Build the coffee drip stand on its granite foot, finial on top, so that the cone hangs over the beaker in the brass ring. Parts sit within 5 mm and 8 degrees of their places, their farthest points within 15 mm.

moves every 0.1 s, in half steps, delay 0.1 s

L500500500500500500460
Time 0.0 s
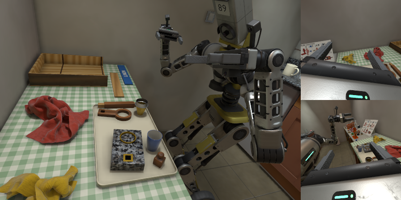C529 R534542491506509401400496494110e550605560 L533527363402507479482533593110e610590359

L496506512498500499460
L487516529498502499460
L478528550490508497479
L472538567481514492500
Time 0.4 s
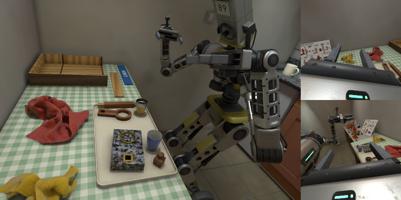C529 R534542491506509401400496494110e550605560 L531529367402507480484535592049e610590359

L470540570473518491500
L475536561472520490500
L478534554472522490500
L481530549470522489500
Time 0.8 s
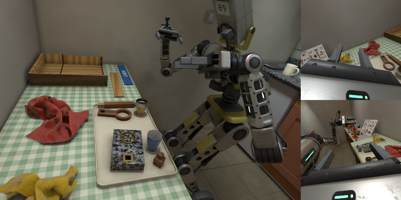C529 R534542491506509401400496494110e550605560 L525538382401512493501555584049e612590359

L480530546470522489500
L480530546470522489500
L480530546470522489500
L482530547472522490500
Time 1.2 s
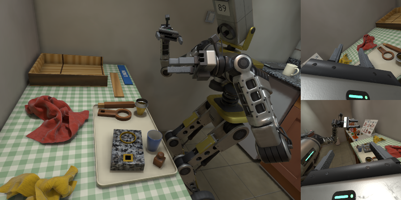C529 R534542491506509401400496494110e550605560 L520545392402520505518571568049e613585356

L481532544473522488500
L481532544470522489500
L481532544470522489500
L481532544472522490500
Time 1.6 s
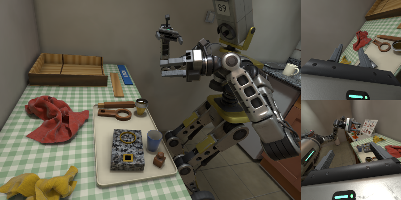C529 R534542491506509401400496494110e550605560 L516552401406530515534582547049e611577353

L482532543472522490500
L482534543470522489500
L482534543470522489500
L482534543471522487500
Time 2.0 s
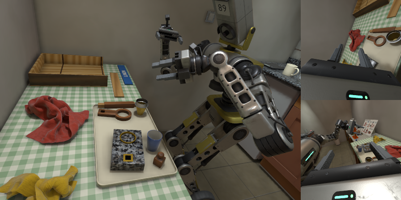C529 R534542491506509401400496494110e550605560 L512559410412542522546586522049e602576354

L483534541471522487500
L483534541472522490500
L481534540472522490500
L481536540470520489500
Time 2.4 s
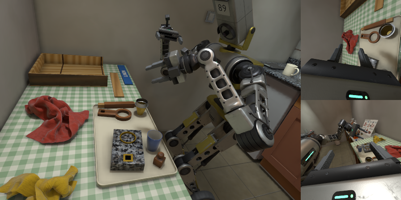C529 R534542491506509401400496494110e550605560 L509566419420554525555583495049e590577359

L481536540470520489500
L482536538472522490500
L483534536472522490500
L483534536470522489500
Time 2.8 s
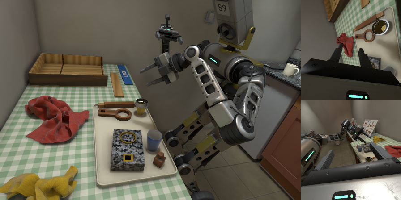C529 R534542491506509401400496494110e550605560 L505574427428566524558575468049e578577364

L483536536470520489500
L481538535472520490500
L482538534472522490500
L482536534470522489500
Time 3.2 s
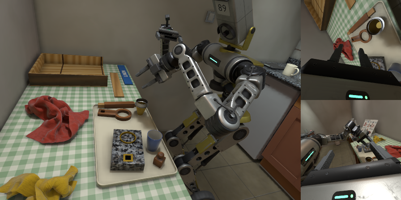C529 R534542491506509401400496494110e550605560 L501581434436575519557563447049e571576369

L481536533470522489500
L481536533472520490500
L481538531472520490500
L482538529470522489500
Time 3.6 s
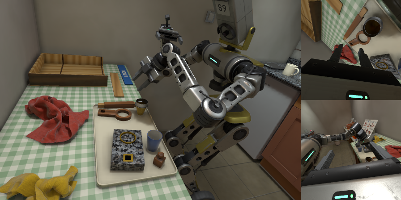C529 R534542491506509401400496494110e550605560 L497590442446584510551541424049e560573380

L481538528470522489500
L479538527472522490500
L479542527472520490500
L476548528472520490500
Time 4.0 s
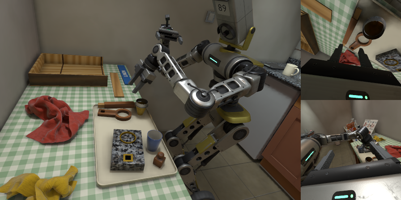C529 R534542491506509401400496494110e550605560 L492598447454589499540519410049e553571389

L472554528473520491500
L468562526477518492500
L470560518485512494500e487516543
L477548509493506496500e495520527
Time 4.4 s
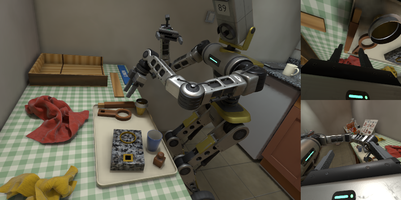C529 R534542491506509401400496494110e550605560 L486611453459591489529501404049e548572400

L487528502
L496510500499500502500
L500502500
hold
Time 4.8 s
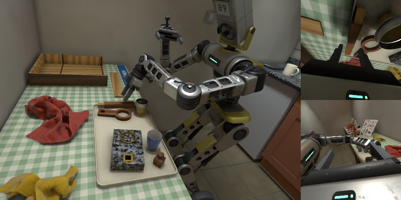C529 R534542491506509401400496494110e550605560 L484614453459591488528500404049e548573401

hold
L498504499
L494510499
L490520497
L488528498501500498500
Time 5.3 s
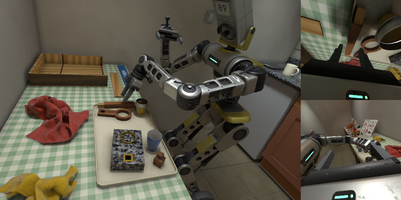C529 R534542491506509401400496494110e550605560 L484616453459591488528500404049e548574402

L487530495
L488526496
L490520497
L492516498
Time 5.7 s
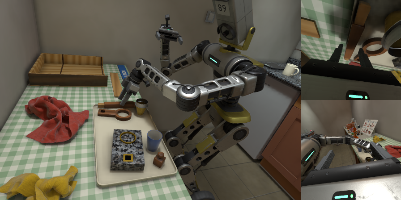C529 R534542491506509401400496494110e550605560 L481622452460591488529500404049e548576403

L496510500
hold
hold
L500500500500500500460
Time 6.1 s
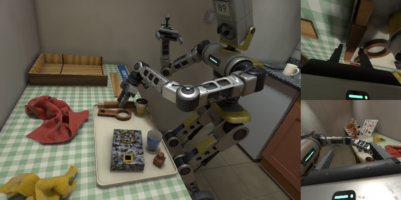C529 R534542491506509401400496494110e550605560 L480623452460591488529500404049e548576403

L500500500500500500460
L500500500500500500460
L500500500500500500490
L500500500500500500490
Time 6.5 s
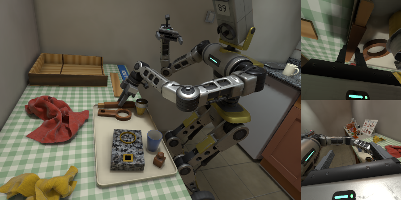C529 R534542491506509401400496494110e550605560 L480623452460591488528500404026e549576403

L500500500500500500490
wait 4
L500482500
L501460498504498502500
L502436492510490503500
L504426484519482503500
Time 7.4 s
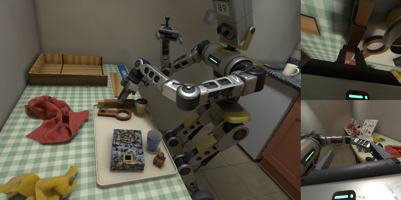C529 R534542491506509401400496494110e550605560 L481616451459591490531503405026e548574401

L504432480522476505500
L508448477524474506500
L508460477527474505500e518510466
L507468474527472505500
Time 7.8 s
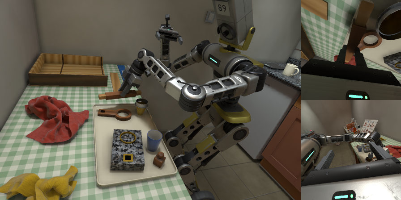C529 R534542491506509401400496494110e550605560 L482604447457590499547521414026e551572394

L506472471527472505500
L506472471527474505500
L507472470527474505500
L508474468527472505500
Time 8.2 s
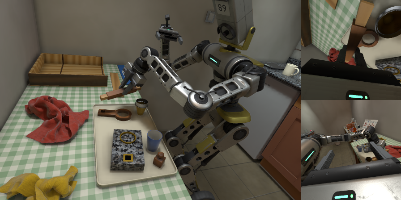C529 R534542491506509401400496494110e550605560 L483598440453588508562539432026e555574387

L508476468526472507500
L508478468526474507500
L509480466525474504500
L508480463525474504500
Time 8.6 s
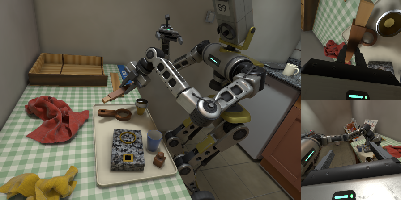C529 R534542491506509401400496494110e550605560 L485594434448584514570551451026e560576381

L508480463527474505500
L508482463527474505500
L508482463527472505500
L509484462526472507500
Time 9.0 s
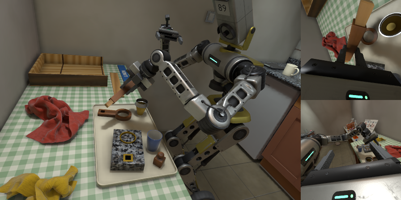C529 R534542491506509401400496494110e550605560 L486590427442579519576561477026e566579375

L509484462526474507500
L509486462527474505500
L509486462527474505500
L510486460527472505500
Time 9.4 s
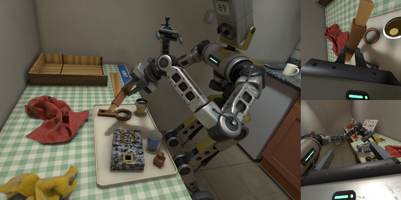C529 R534542491506509401400496494110e550605560 L489586417434572522574566508026e576582368

L508488459527472505500e535516485
L508488459526474507500
L508490459524474506500
L509490457525472504500
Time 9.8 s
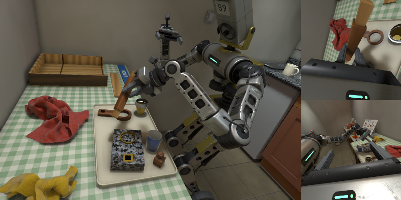C529 R534542491506509401400496494110e550605560 L490584408427565521568565535026e584584364

L508492459527472505500
L509492457526474507500
L509492457526474507500
L511492458527474505500
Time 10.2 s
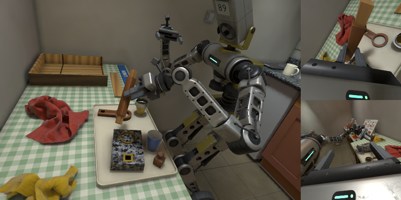C529 R534542491506509401400496494110e550605560 L492582399420558518556558560026e592586361

L511494458527472505500
L510494455527472505500
L509496457527474505500
L509496457526474507500
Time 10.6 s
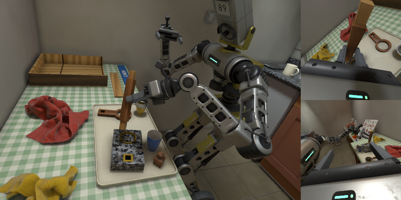C529 R534542491506509401400496494110e550605560 L494581390415552512540546580026e599587359

L509498457524472506500
L510500455525472504500
L510500455527474505500
L513502455526474507500
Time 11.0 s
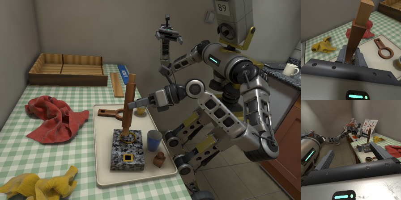C529 R534542491506509401400496494110e550605560 L496581381412547505521530593026e606589359

L513504455526472507500e522522509
L511506454527472505500e516526513
L511510449527472505500
L514516444525474504500
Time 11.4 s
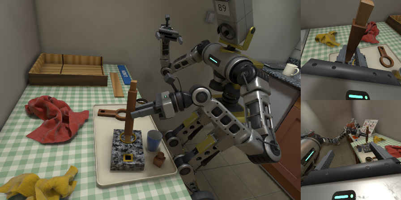C529 R534542491506509401400496494110e550605560 L499582372410543497503514599026e609593361

L514528447520480504500
L512536456514486503500
L507534474
L503524490502496501500
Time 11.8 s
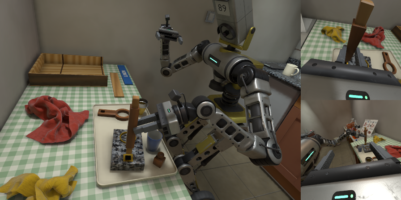C529 R534542491506509401400496494110e550605560 L501588362410542490490500599026e614597363

L501512498
hold
hold
L499502502
L499506502
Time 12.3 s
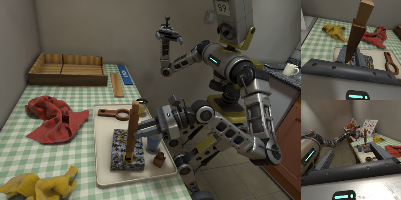C529 R534542491506509401400496494110e550605560 L501591361410542490488500599026e616599364

L500512500
L500518500499502502500
L500518500
L500518500
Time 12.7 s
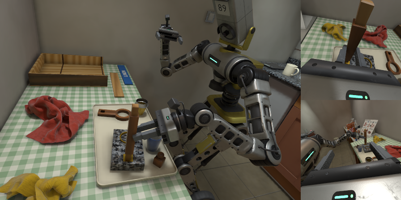C529 R534542491506509401400496494110e550605560 L501593361409541490489500599026e617600365

L500526500
L500532500
L498536499
L496542500
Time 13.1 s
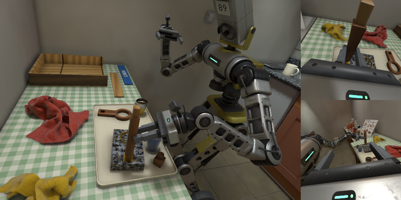C529 R535542491506509401400496494110e550605560 L502595362408539490489500599026e619602367

L497550501502500492500
L498554499503500490500
L500556500504500488500
L502552501504500488500
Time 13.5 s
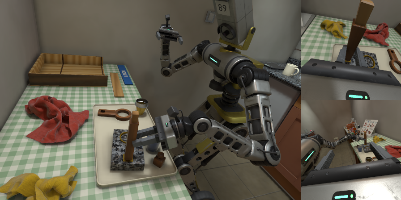C529 R535542491506509401400496494110e550606560 L502600361409540490489500599026e619603368

L501548503
L501548503
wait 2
L501536503
L499522502500500491500
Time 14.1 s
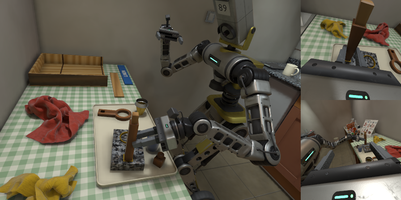C529 R535542491506509401400496494110e550606560 L502600361409540490489500599026e619604368

L499508502501500494500
L497496501500500496500
L497494501
L500494500
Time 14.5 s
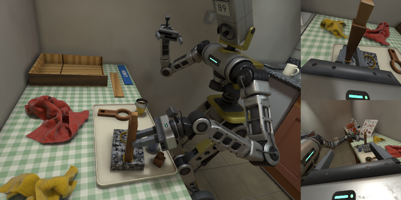C529 R534542491506509401400496494110e550606560 L501600362410541490489500599026e619603368

hold
hold
L500498500
hold
hold
hold
L500500500500500500500
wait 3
L500500500500500500523
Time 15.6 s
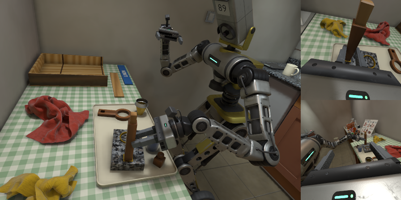C529 R534542491506509401400496494110e550605560 L501600361410542490489500599026e618603367

hold
hold
hold
L506500501
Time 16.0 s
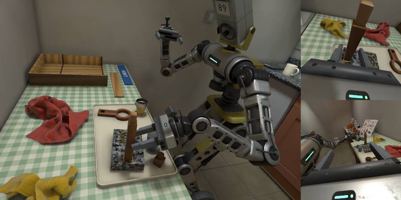C529 R534542491506509401400496494110e550605560 L501600361410542490489500599049e618603367

L520490504
L537482508499500497500
L547484518501498485500
L550494529503498472500
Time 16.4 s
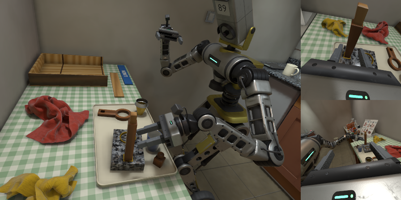C529 R534542491506509401400496494110e550605560 L508597363412546490489500599049e622601366

L548502539505498464500
L544510546507496461532
L542514549507496461500
L539516550505496460500
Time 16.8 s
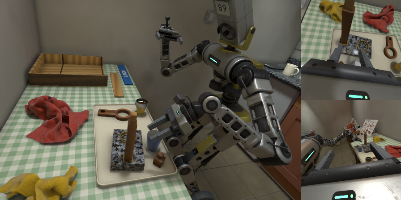C529 R534542491506509401400496494110e550605560 L518599373427568490486499599080e619594361

L537520551505498460500
L534524552506498463500
L528530546506498467500
L520530540503498472500
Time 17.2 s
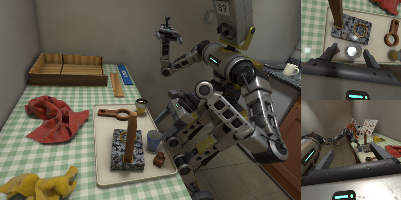C529 R534542491506509401400496494110e550605560 L525604383448585492484500599081e610591359

L508526524502498483500
L499518511
hold
hold
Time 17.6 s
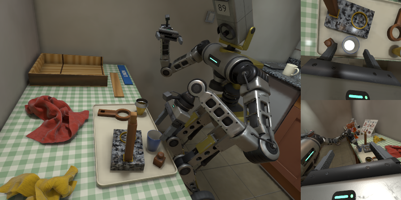C529 R534542491506509401400496494110e550605560 L526608386455589492483500599081e607592360

L498502499
L496508498
L492518498
L486528497
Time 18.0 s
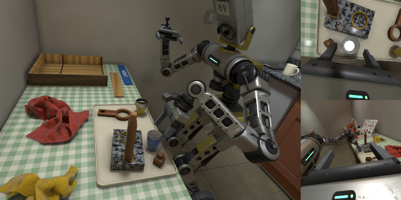C529 R534542491506509401400496494110e550605560 L525609386455589492483500599081e607593361

L481536497
L482536495
L486530497
L489522499
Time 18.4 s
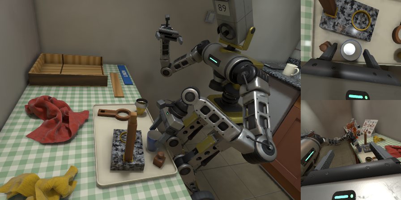C529 R534542491506509401400496494110e550605560 L521616385455589492483500599081e607595362

L492514498
L496508498
hold
hold
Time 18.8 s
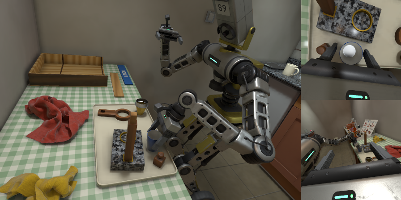C529 R534542491506509401400496494110e550605560 L520619385455589492483500599081e607596363

L500500500500500500473
hold
hold
hold
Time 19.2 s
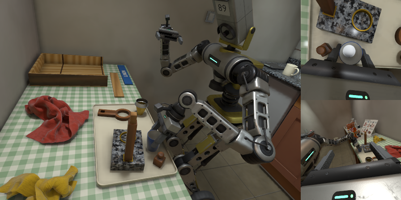C529 R534542491506509401400496494110e550605560 L520619385455589492483500599058e607596363

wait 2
L500484500
L497466501
L487444500
L473432499
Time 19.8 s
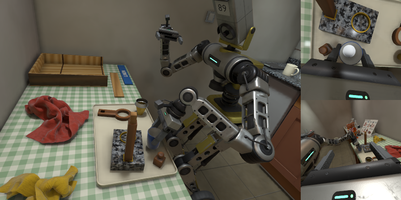C529 R534542491506509401400496494110e550605560 L520614385455589492483500599058e605595362

L448434500
L425448501
L410472500
L412492499
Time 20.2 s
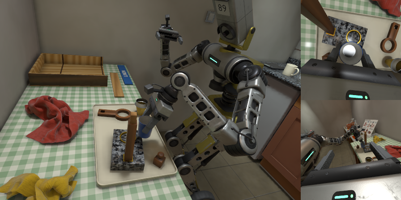C529 R534542491506509401400496494110e550605560 L507602385455589493483500599058e591591365

L433510499
L460520499
L482522500
L494518499
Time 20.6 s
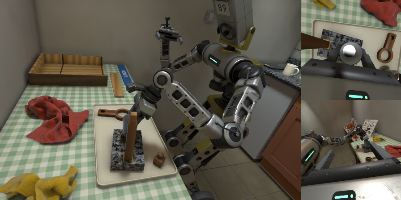C529 R534542491506509401400496494110e550605560 L495604385455589492483500599058e580590370

L501512498
hold
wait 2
L500500500
L499504502
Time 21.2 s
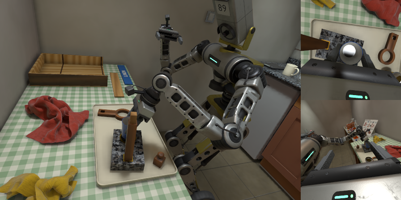C529 R534542491506509401400496494110e550605560 L495606385455589492483500599058e580591370

L499510502500498500500e499510506
L500514500
L500512500
L500510500
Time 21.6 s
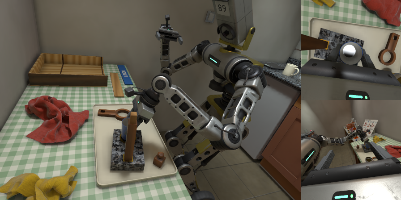C529 R534542491506509401400496494110e550605560 L495608385455589492482500598058e581593371

L500508500
L500506500
hold
L500502500498500499523
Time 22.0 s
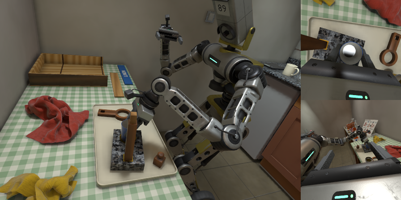C529 R534542491506509401400496494110e550605560 L495610385455589492482500598058e581593371

hold
L500500500500500500500
hold
hold
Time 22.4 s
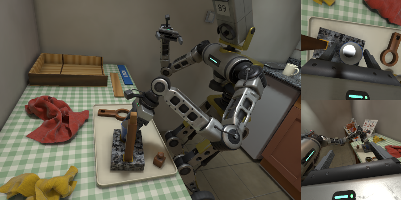C529 R534542491506509401400496494110e550606560 L495610385455589492482500598081e581593371

hold
L510484503
L518464505
L528436510500502500500e498470483
L532420521501502498480e494448472
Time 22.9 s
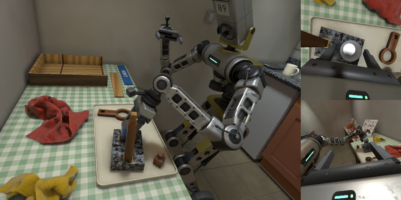C529 R534542491506509401400496494110e550605560 L497605386455589492482500598081e581590369

L521424542501504498500e479440480
L502444560e462446498
L475476577499504497500e450462519
L453504586500504496500
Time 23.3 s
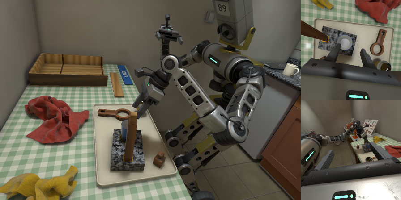C529 R534542491506509401400496494110e550605560 L500590396456589493485501599061e574579368

L439528586502506496500
L435540581501506498500
L436550575501506498500
L433554571501506498500
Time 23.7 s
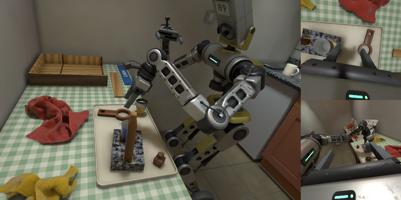C529 R534542491506509401400496494110e550605560 L487597413458591495489501599061e561580381

L433560567
L434564560500504500500
L439566552500504500500
L447562540500504500500
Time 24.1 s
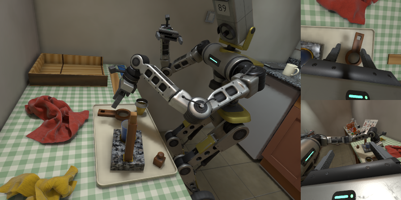C529 R534542491506509401400496494110e550605560 L473609427459591496492501600061e554581395

L463548523
L478530511
L490516502
hold
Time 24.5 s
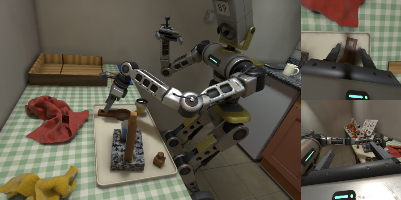C529 R534542491506509401400496494110e550605560 L467618432459591496493501600061e551582401

hold
hold
L496510500503500499500
L492522498503502499500
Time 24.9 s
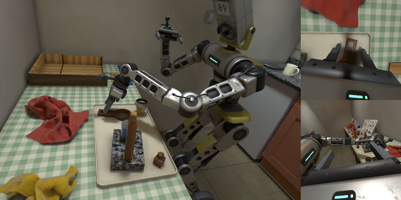C529 R534542491506509401400496494110e550605560 L466619432459591497493500600061e551582400

L488530498
L485532499
L488528501
L493520501
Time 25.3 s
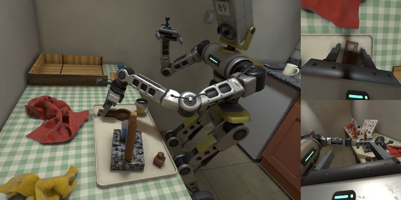C529 R534542491506509401400496494110e550605560 L463625431460592498494500600061e551583403

hold
L498502499
hold
L500500500500500500460
L500500500500500500460
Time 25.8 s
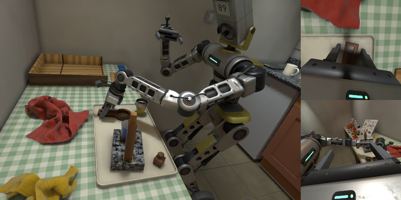C529 R534542491506509401400496494110e550605560 L463627431460591498494500600061e551583404

L501500498500500500460
L501500498500500500490
L500500500500500500490
L500500500500500500490
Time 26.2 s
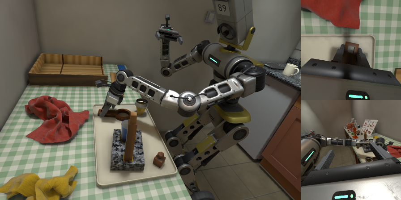C529 R534542491506509401400496494110e550605560 L463627431460591498494500600038e551583404

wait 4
L500484500
L501464498500498500500
L507438483500490500500
L514426469500480500500
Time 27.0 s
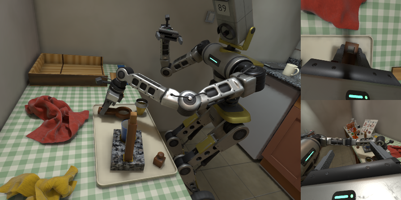C529 R534542491506509401400496494110e550605560 L464620430460591497491500600038e551581402

L520428458500472500500
L521438455500466500500e500486482
L521444452501462498500
L522450453501462498500e500474479
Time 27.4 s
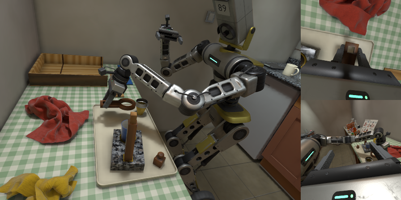C529 R534542491506509401400496494110e550605560 L467607422461591489471499596038e551578398

L523452451498462499500e501466473
L524452449498462499500e501460471
L525452452500464500500e502456470
L526454450500464500500e505454469
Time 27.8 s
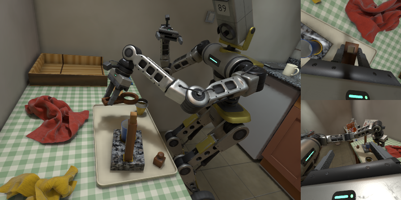C529 R534542491506509401400496494110e550605560 L473596410466591477443499582038e552569391

L527456449501462498500e508456472
L525456448501462498500e508458477
L527458449498464499500e511454474
L527458449498464499500e512458477
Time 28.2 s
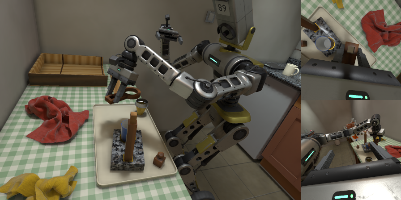C529 R534542491506509401400496494110e550605560 L479587399474591469423500564038e553560385

L528458447500462500500e511456479
Re504498502 L528460447501462498500e513454480
L528460447501462498500e516450482
L531462446500464500500e516452482
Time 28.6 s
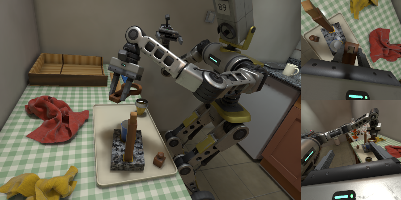C529 R534542491506509401400496494110e550605560 L485578388484592463408500540038e556550381

L531462446500464500500e521454482
L531464446500462500500e518454487
L531466446500462500500e514456491
L532468442500464500500e517458489
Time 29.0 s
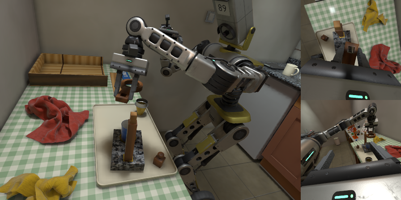C529 R534542491506509401400496494110e550605560 L491570376495591460401500513038e560541378

L534470434501466498500e524456488
L537476429500468500500e529460484
L530492443500478500500e526474484
L520510463500488500500e519486485
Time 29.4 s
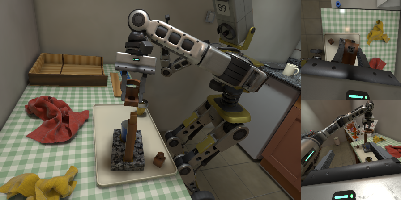C529 R534542491506509401400496494110e550605560 L498566364503591460400500492038e564534375

L508520484
L503520495
hold
hold
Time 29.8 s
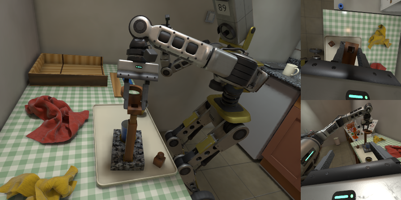C529 R534542491506509401400496494110e550605560 L499570361505591460401500489038e567533373

hold
hold
L501504503
L501506503
L502512501
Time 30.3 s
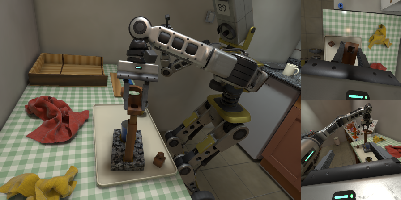C529 R534542491506509401400496494110e550605560 L500570361504591460401500489038e567534372

L500516500
L500520500
L502520501
L502522501
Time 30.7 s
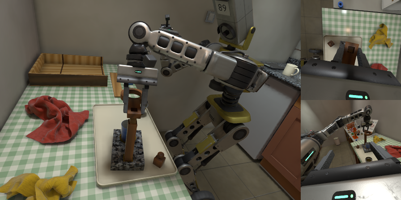C529 R534542491506509401400496494110e550605560 L500573361504591460401500489038e567535372

L503524499
L501526498
L501528498
L503528499
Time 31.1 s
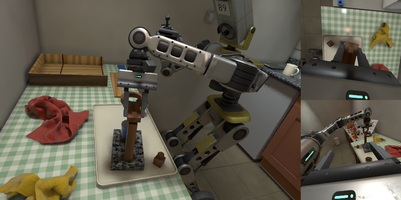C529 R534542491506509401400496494110e550605560 L500577361504591460401500489038e568537370

L503526499
L501516498
L501506498
hold
hold
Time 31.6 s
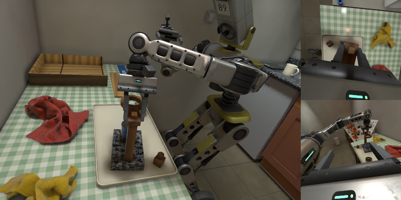C529 R534542491506509401400496494110e550605560 L500579361504591459401499489038e568538370

hold
L500500500500500500500
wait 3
L500500500500500500523
hold
hold
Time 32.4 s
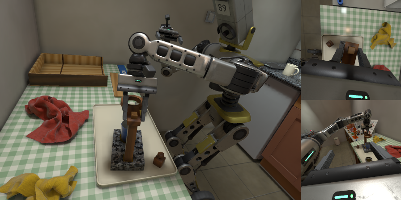C529 R534542491506509401400496494110e550605560 L500579361504591459401499489061e568538370

hold
L499496502
L500482509501500498500
L506464519501502498500
L526448527500510500500e523468491
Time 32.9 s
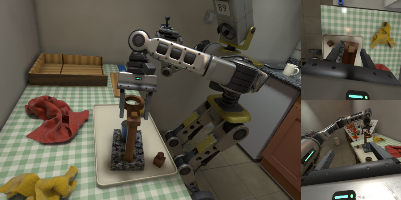C529 R534542491506509401400496494110e550605560 L500576363504591460401500490061e568536371

L549450532499518502494e549458476
L574472532500526500500e571466460
L585506531498532499500e580492451
L584546526498536499500
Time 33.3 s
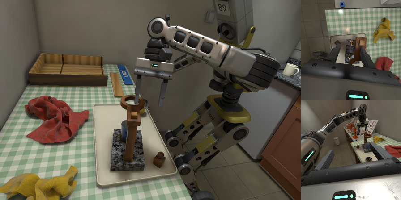C529 R534542491506509401400496494110e550605560 L512569369497591459400499505061e577530366

L573576520499538497500
L559594513501538498500
L548600507500538500500
L539606503498538499500
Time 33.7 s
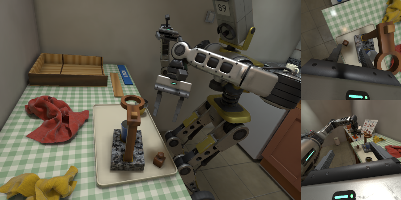C529 R534542491506509401400496494110e550605560 L526585373486590460405500532055e592537356

L530606500498536499500
L519600494500530500500
L509584491500522500500
L501562489500512500500
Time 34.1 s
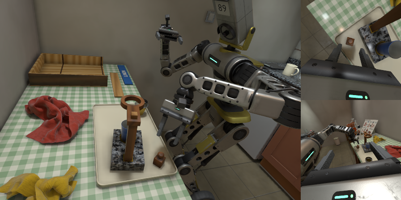C529 R534542491506509401400496494110e550605560 L532609372476590464417500555055e603549351

L496538491
L497518494
L499504497500500500500
hold
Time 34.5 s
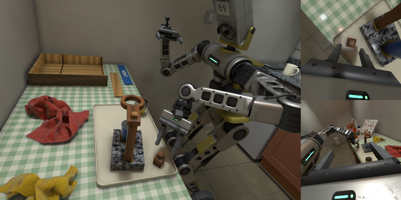C529 R534542491506509401400496494110e550605560 L531614371475590464418500557055e603550351

hold
L497508496
L493520492
L490534485500502500500
L489540483
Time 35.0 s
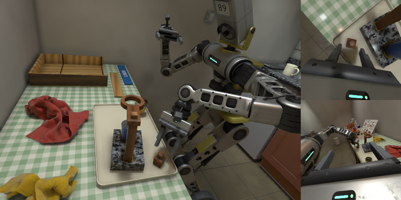C529 R534542491506509401400496494110e550605560 L530616369475590464418500557055e603551351

L490540484
L491534486
L491524491
L495516493e492496503
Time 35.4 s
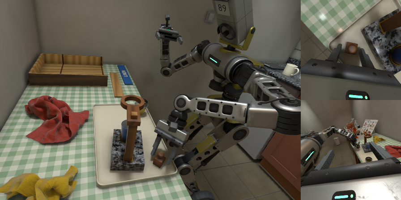C529 R534542491506509401400496494110e550605560 L528624366475590464418500557055e601553351

L497508496
hold
hold
L500500500500500500460
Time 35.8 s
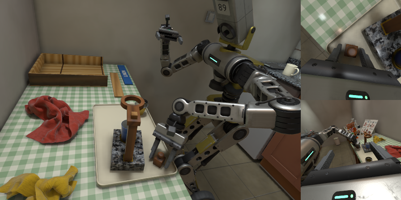C529 R534542491506509401400496494110e550605560 L528626365475590464418500558055e600552351

L500500500500500500460
L500500500500500500460
L500500500500500500490
L500500500500500500490
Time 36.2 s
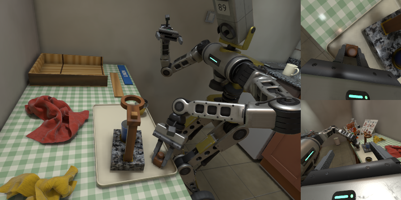C529 R534542491506509401400496494110e550605560 L528626365475590464418500558032e600552351

L500500500500500500490
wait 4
L500484500
L500464500
L497436501500508500500
L496416500498518499500
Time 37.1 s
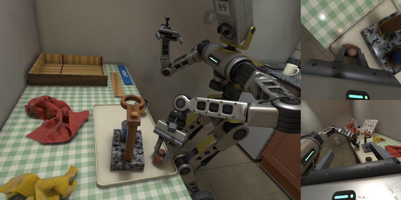C529 R534542491506509401400496494110e550605560 L527619365474590465419500559032e603551351

L491406500500526500500
L487404500500532500500
L480402499500536500500
L476402499500536500500
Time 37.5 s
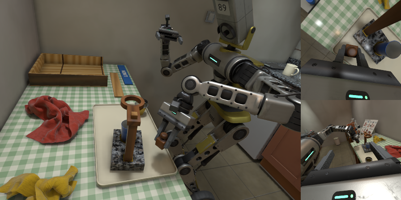C529 R534542491506509401400496494110e550605560 L525598365467590471435500576032e608548350

L474404498500536500500
L470406498498536499500e491472504
L465408498498536499500e483466507
L459410497499536502500
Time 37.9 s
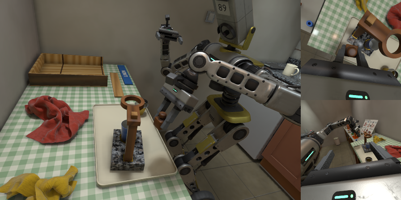C529 R534542491506509401400496494110e550605560 L518578365461590481457501590032e606543351

L452416493499536502500
L442426490500534500500
L436450489500530500500
L436480489499526502500
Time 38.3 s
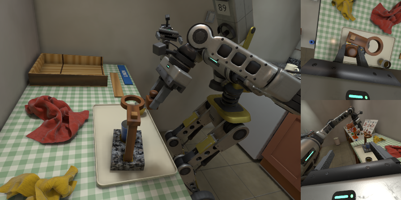C529 R534542491506509401400496494110e550605560 L507563363457590491480500598032e597536354

L451510490499518502500
L468530492500510500500
L484532496
L494526499
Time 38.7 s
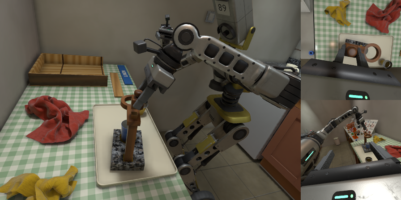C529 R534542491506509401400496494110e550605560 L499567362457590495489500599032e592537356

L500514500
hold
L500500500
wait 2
L500504500
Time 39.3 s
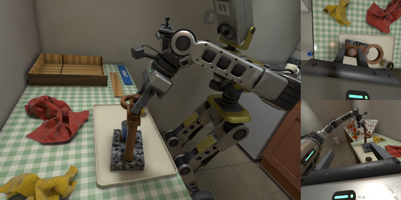C529 R534542491506509401400496494110e550605560 L499569362457590495489500599032e592538356

L500508500
L501514498
L501518498
L500520500
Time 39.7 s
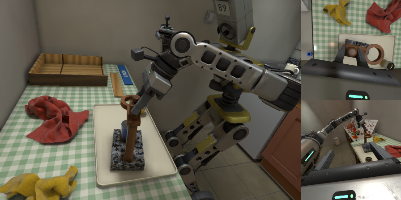C529 R534542491506509401400496494110e550605560 L499571361457590495489500599032e592539355

L500520500
L501530498499500497500
L504538497501500494500
L505544496502500492500
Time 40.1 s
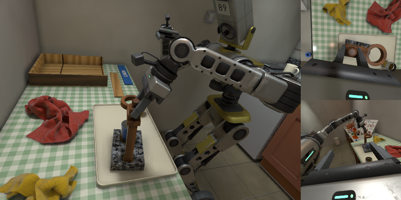C529 R534542491506509401400496494110e550605560 L499574362456590494489501599032e593540355

L505542496502500492500
L505544496
hold
hold
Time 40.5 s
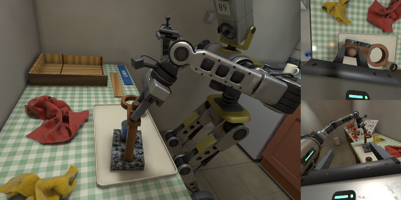C529 R535542492506509401400496494110e550605560 L499575361456590495489500599032e593540355

L502532496499500493500
L501520498501500494500e499494502
L499508497500500496500
L498498499500500500500
L498494499
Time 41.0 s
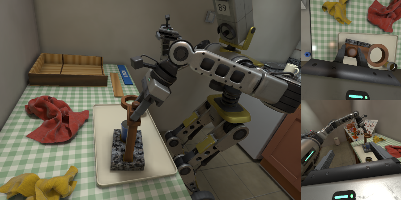C529 R534542491506509401400496494110e550605560 L499574361457590495489500599032e593539355

hold
hold
hold
L500496500500500500522
hold
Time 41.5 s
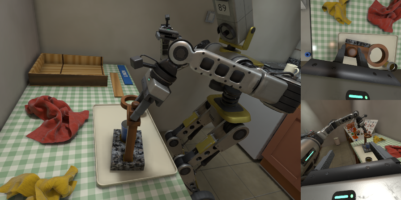C529 R534542491506509401400496494110e550605560 L499574361456590495489500599037e593539355

hold
L500502500
L504492500
L512476502
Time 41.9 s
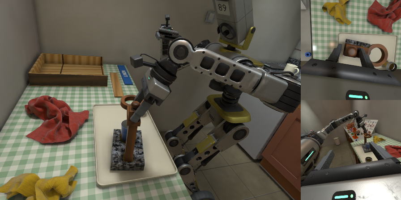C529 R534542491506509401400496494110e550605560 L499573361457590495489500599054e593539355

L524456510
L535440523500502500500
L542442545500504500525
L542464571500506500500
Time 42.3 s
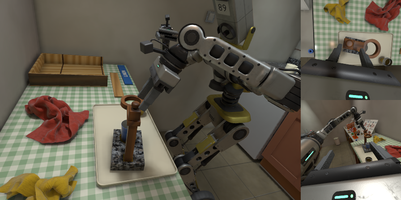C529 R534542491506509401400496494110e550605560 L506562366456590496490500600062e597536355

L535490593500506500500
L528512603500506500500
L522528604500508500500e493490505
L518540604500508500500
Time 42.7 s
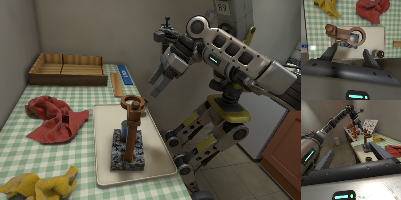C529 R534542491506509401400496494110e550605560 L512562384456590497494501600079e597536355

L513544600502508501500
L510550598502508501500
L506554596502506501500
L504558595500506500500
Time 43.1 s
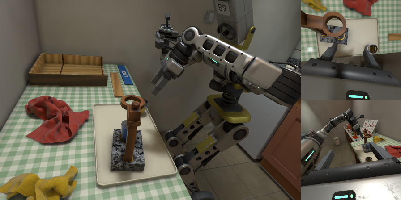C529 R534542491506509401400496494110e550605560 L515574408455589500500500600079e590534358

L503560594500508500500e444490529
L502562591500508500500
L499566588502508501500
L495570583502508501500
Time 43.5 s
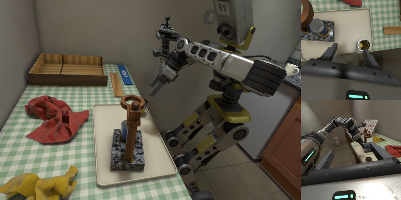C529 R534542491506509401400496494110e550605560 L515587427455589502505501600079e577533365

L491572577
L486570565500504500500
L485558546
L488540523
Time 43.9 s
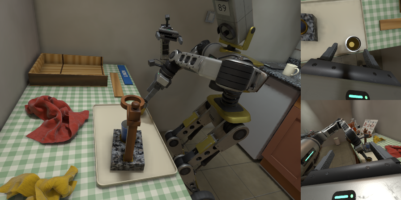C529 R534542491506509401400496494110e550605560 L512601441455589503509501600079e564538374

L494522508
L496510503
Le499494502
hold
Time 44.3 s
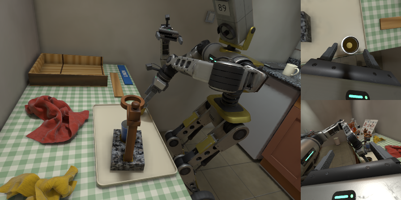C529 R534542491506509401400496494110e550605560 L511605442455589504509500600079e562540375

hold
hold
L496508500
L491520500502502501500
L487528500
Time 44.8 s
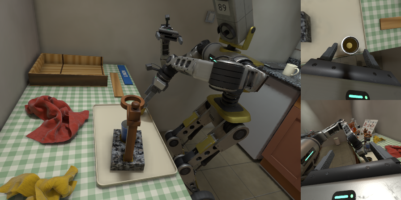C529 R534542491506509401400496494110e550605560 L511606442455589504509500600079e562540375

L484530501
L486524502
L492518503
L496508500
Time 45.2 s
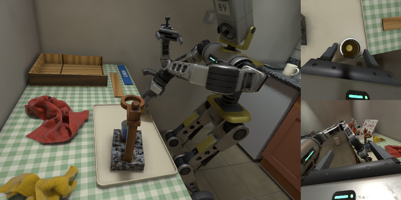C529 R534542491506509401400496494110e550605560 L508611443455589505510500600079e561543376

hold
hold
L500500500500500500473
hold
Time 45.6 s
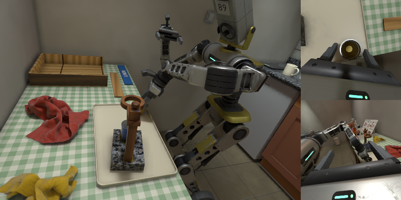C529 R534542491506509401400496494110e550605560 L507612443454589505510500600079e560544376

hold
hold
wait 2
L500482500
L501462498
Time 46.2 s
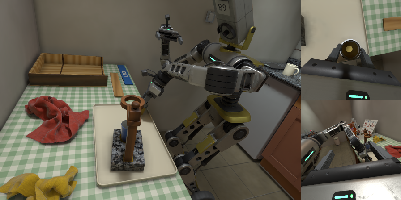C529 R534542491506509401400496494110e550605560 L507612443454589505510500600056e561543376

L498432486
L494412472e530456482
L492400460e539454478
L490400454e543460475
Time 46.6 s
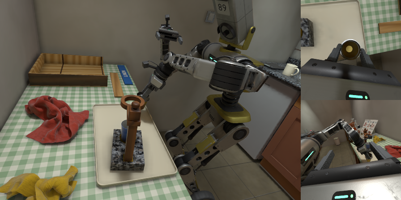C529 R534542491506509401400496494110e550605560 L507596439454589505510500600056e567535372

L489402447
L490404443
L490408438
L487412434
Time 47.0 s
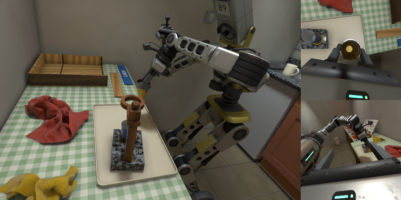C529 R534542491506509401400496494110e550605560 L505578429454589505510500600056e573531368

L485416429
L485422422
L484432415
L481446407
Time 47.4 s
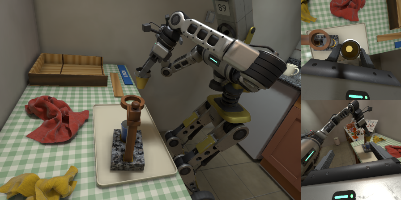C529 R534542491506509401400496494110e550605560 L502558411455589505510499600056e581528364

L481470399e523502487
L481492398
L485516417
L488532446
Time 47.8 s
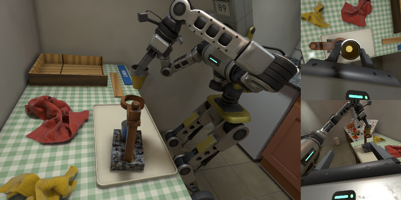C529 R534542491506509401400496494110e550605560 L498553390455589505510499600056e585530361

L493534474
L500526491
L501514498
hold
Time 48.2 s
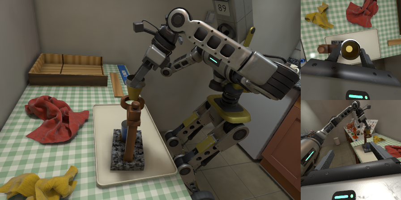C529 R534542491506509401400496494110e550605560 L497559385454589505510500600056e586533360

L499500502
hold
hold
hold
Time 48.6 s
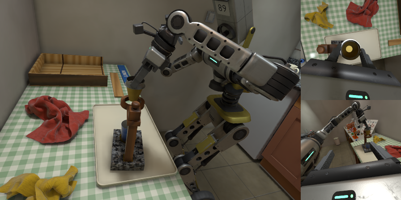C529 R534542491506509401400496494110e550605560 L497559385454589505510500600056e586533360

L500506500
L500514500
L500526500
L500534500
L500540500
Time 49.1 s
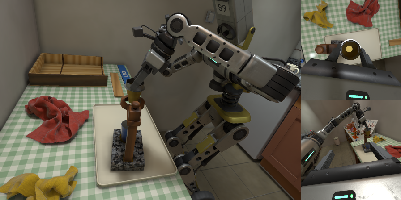C529 R534542491506509401400496494110e550605560 L497563386454589505510500600056e587535359

L500540500
L500536500
L500532500
L500524500
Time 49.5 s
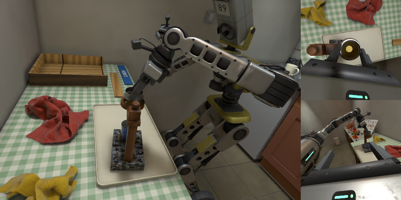C529 R534542491506509401400496494110e550605560 L497571385454589505510500600056e588538357

L500518500
L500510500
L500504500500500500523
hold
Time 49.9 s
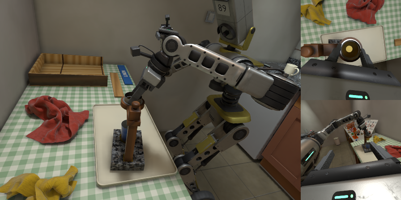C529 R534542491506509401400496494110e550605560 L497575386454589505510500600056e588539357

hold
hold
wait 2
L507486499
L517470498
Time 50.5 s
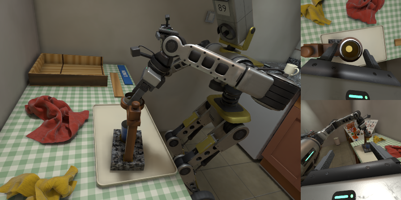C529 R534542491506509401400496494110e550605560 L497575385454589505510500600079e588539357

L534452495e526484493
L550442495
L566440490
L575446485
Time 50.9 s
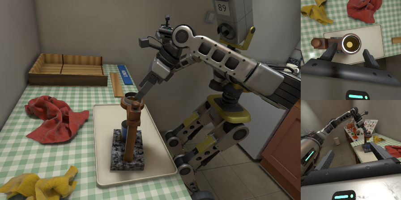C529 R534542491506509401400496494110e550605560 L505564384454589505510500600079e596536355

L574458484
L565468489
L547480493
L530488495
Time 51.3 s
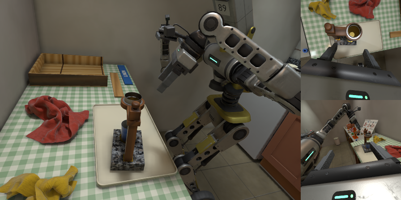C529 R534542491506509401400496494110e550605560 L520556382454589505510500600079e605538352

L515496497
hold
hold
hold
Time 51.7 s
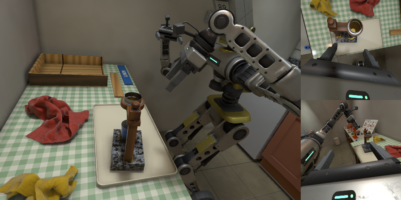C529 R534542491506509401400496494110e550605560 L523555381454589505510500600079e606539352

hold
hold
hold
hold
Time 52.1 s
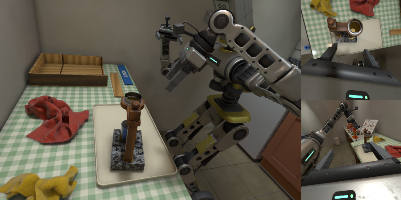C529 R534542491506509401400496494110e550605560 L523555381454589505510500600079e606539352

hold
hold
hold
hold
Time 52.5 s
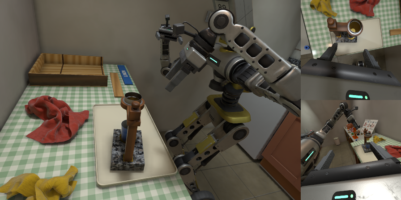C529 R534542491506509401400496494110e550605560 L523555381454589505510500600079e606539352

done
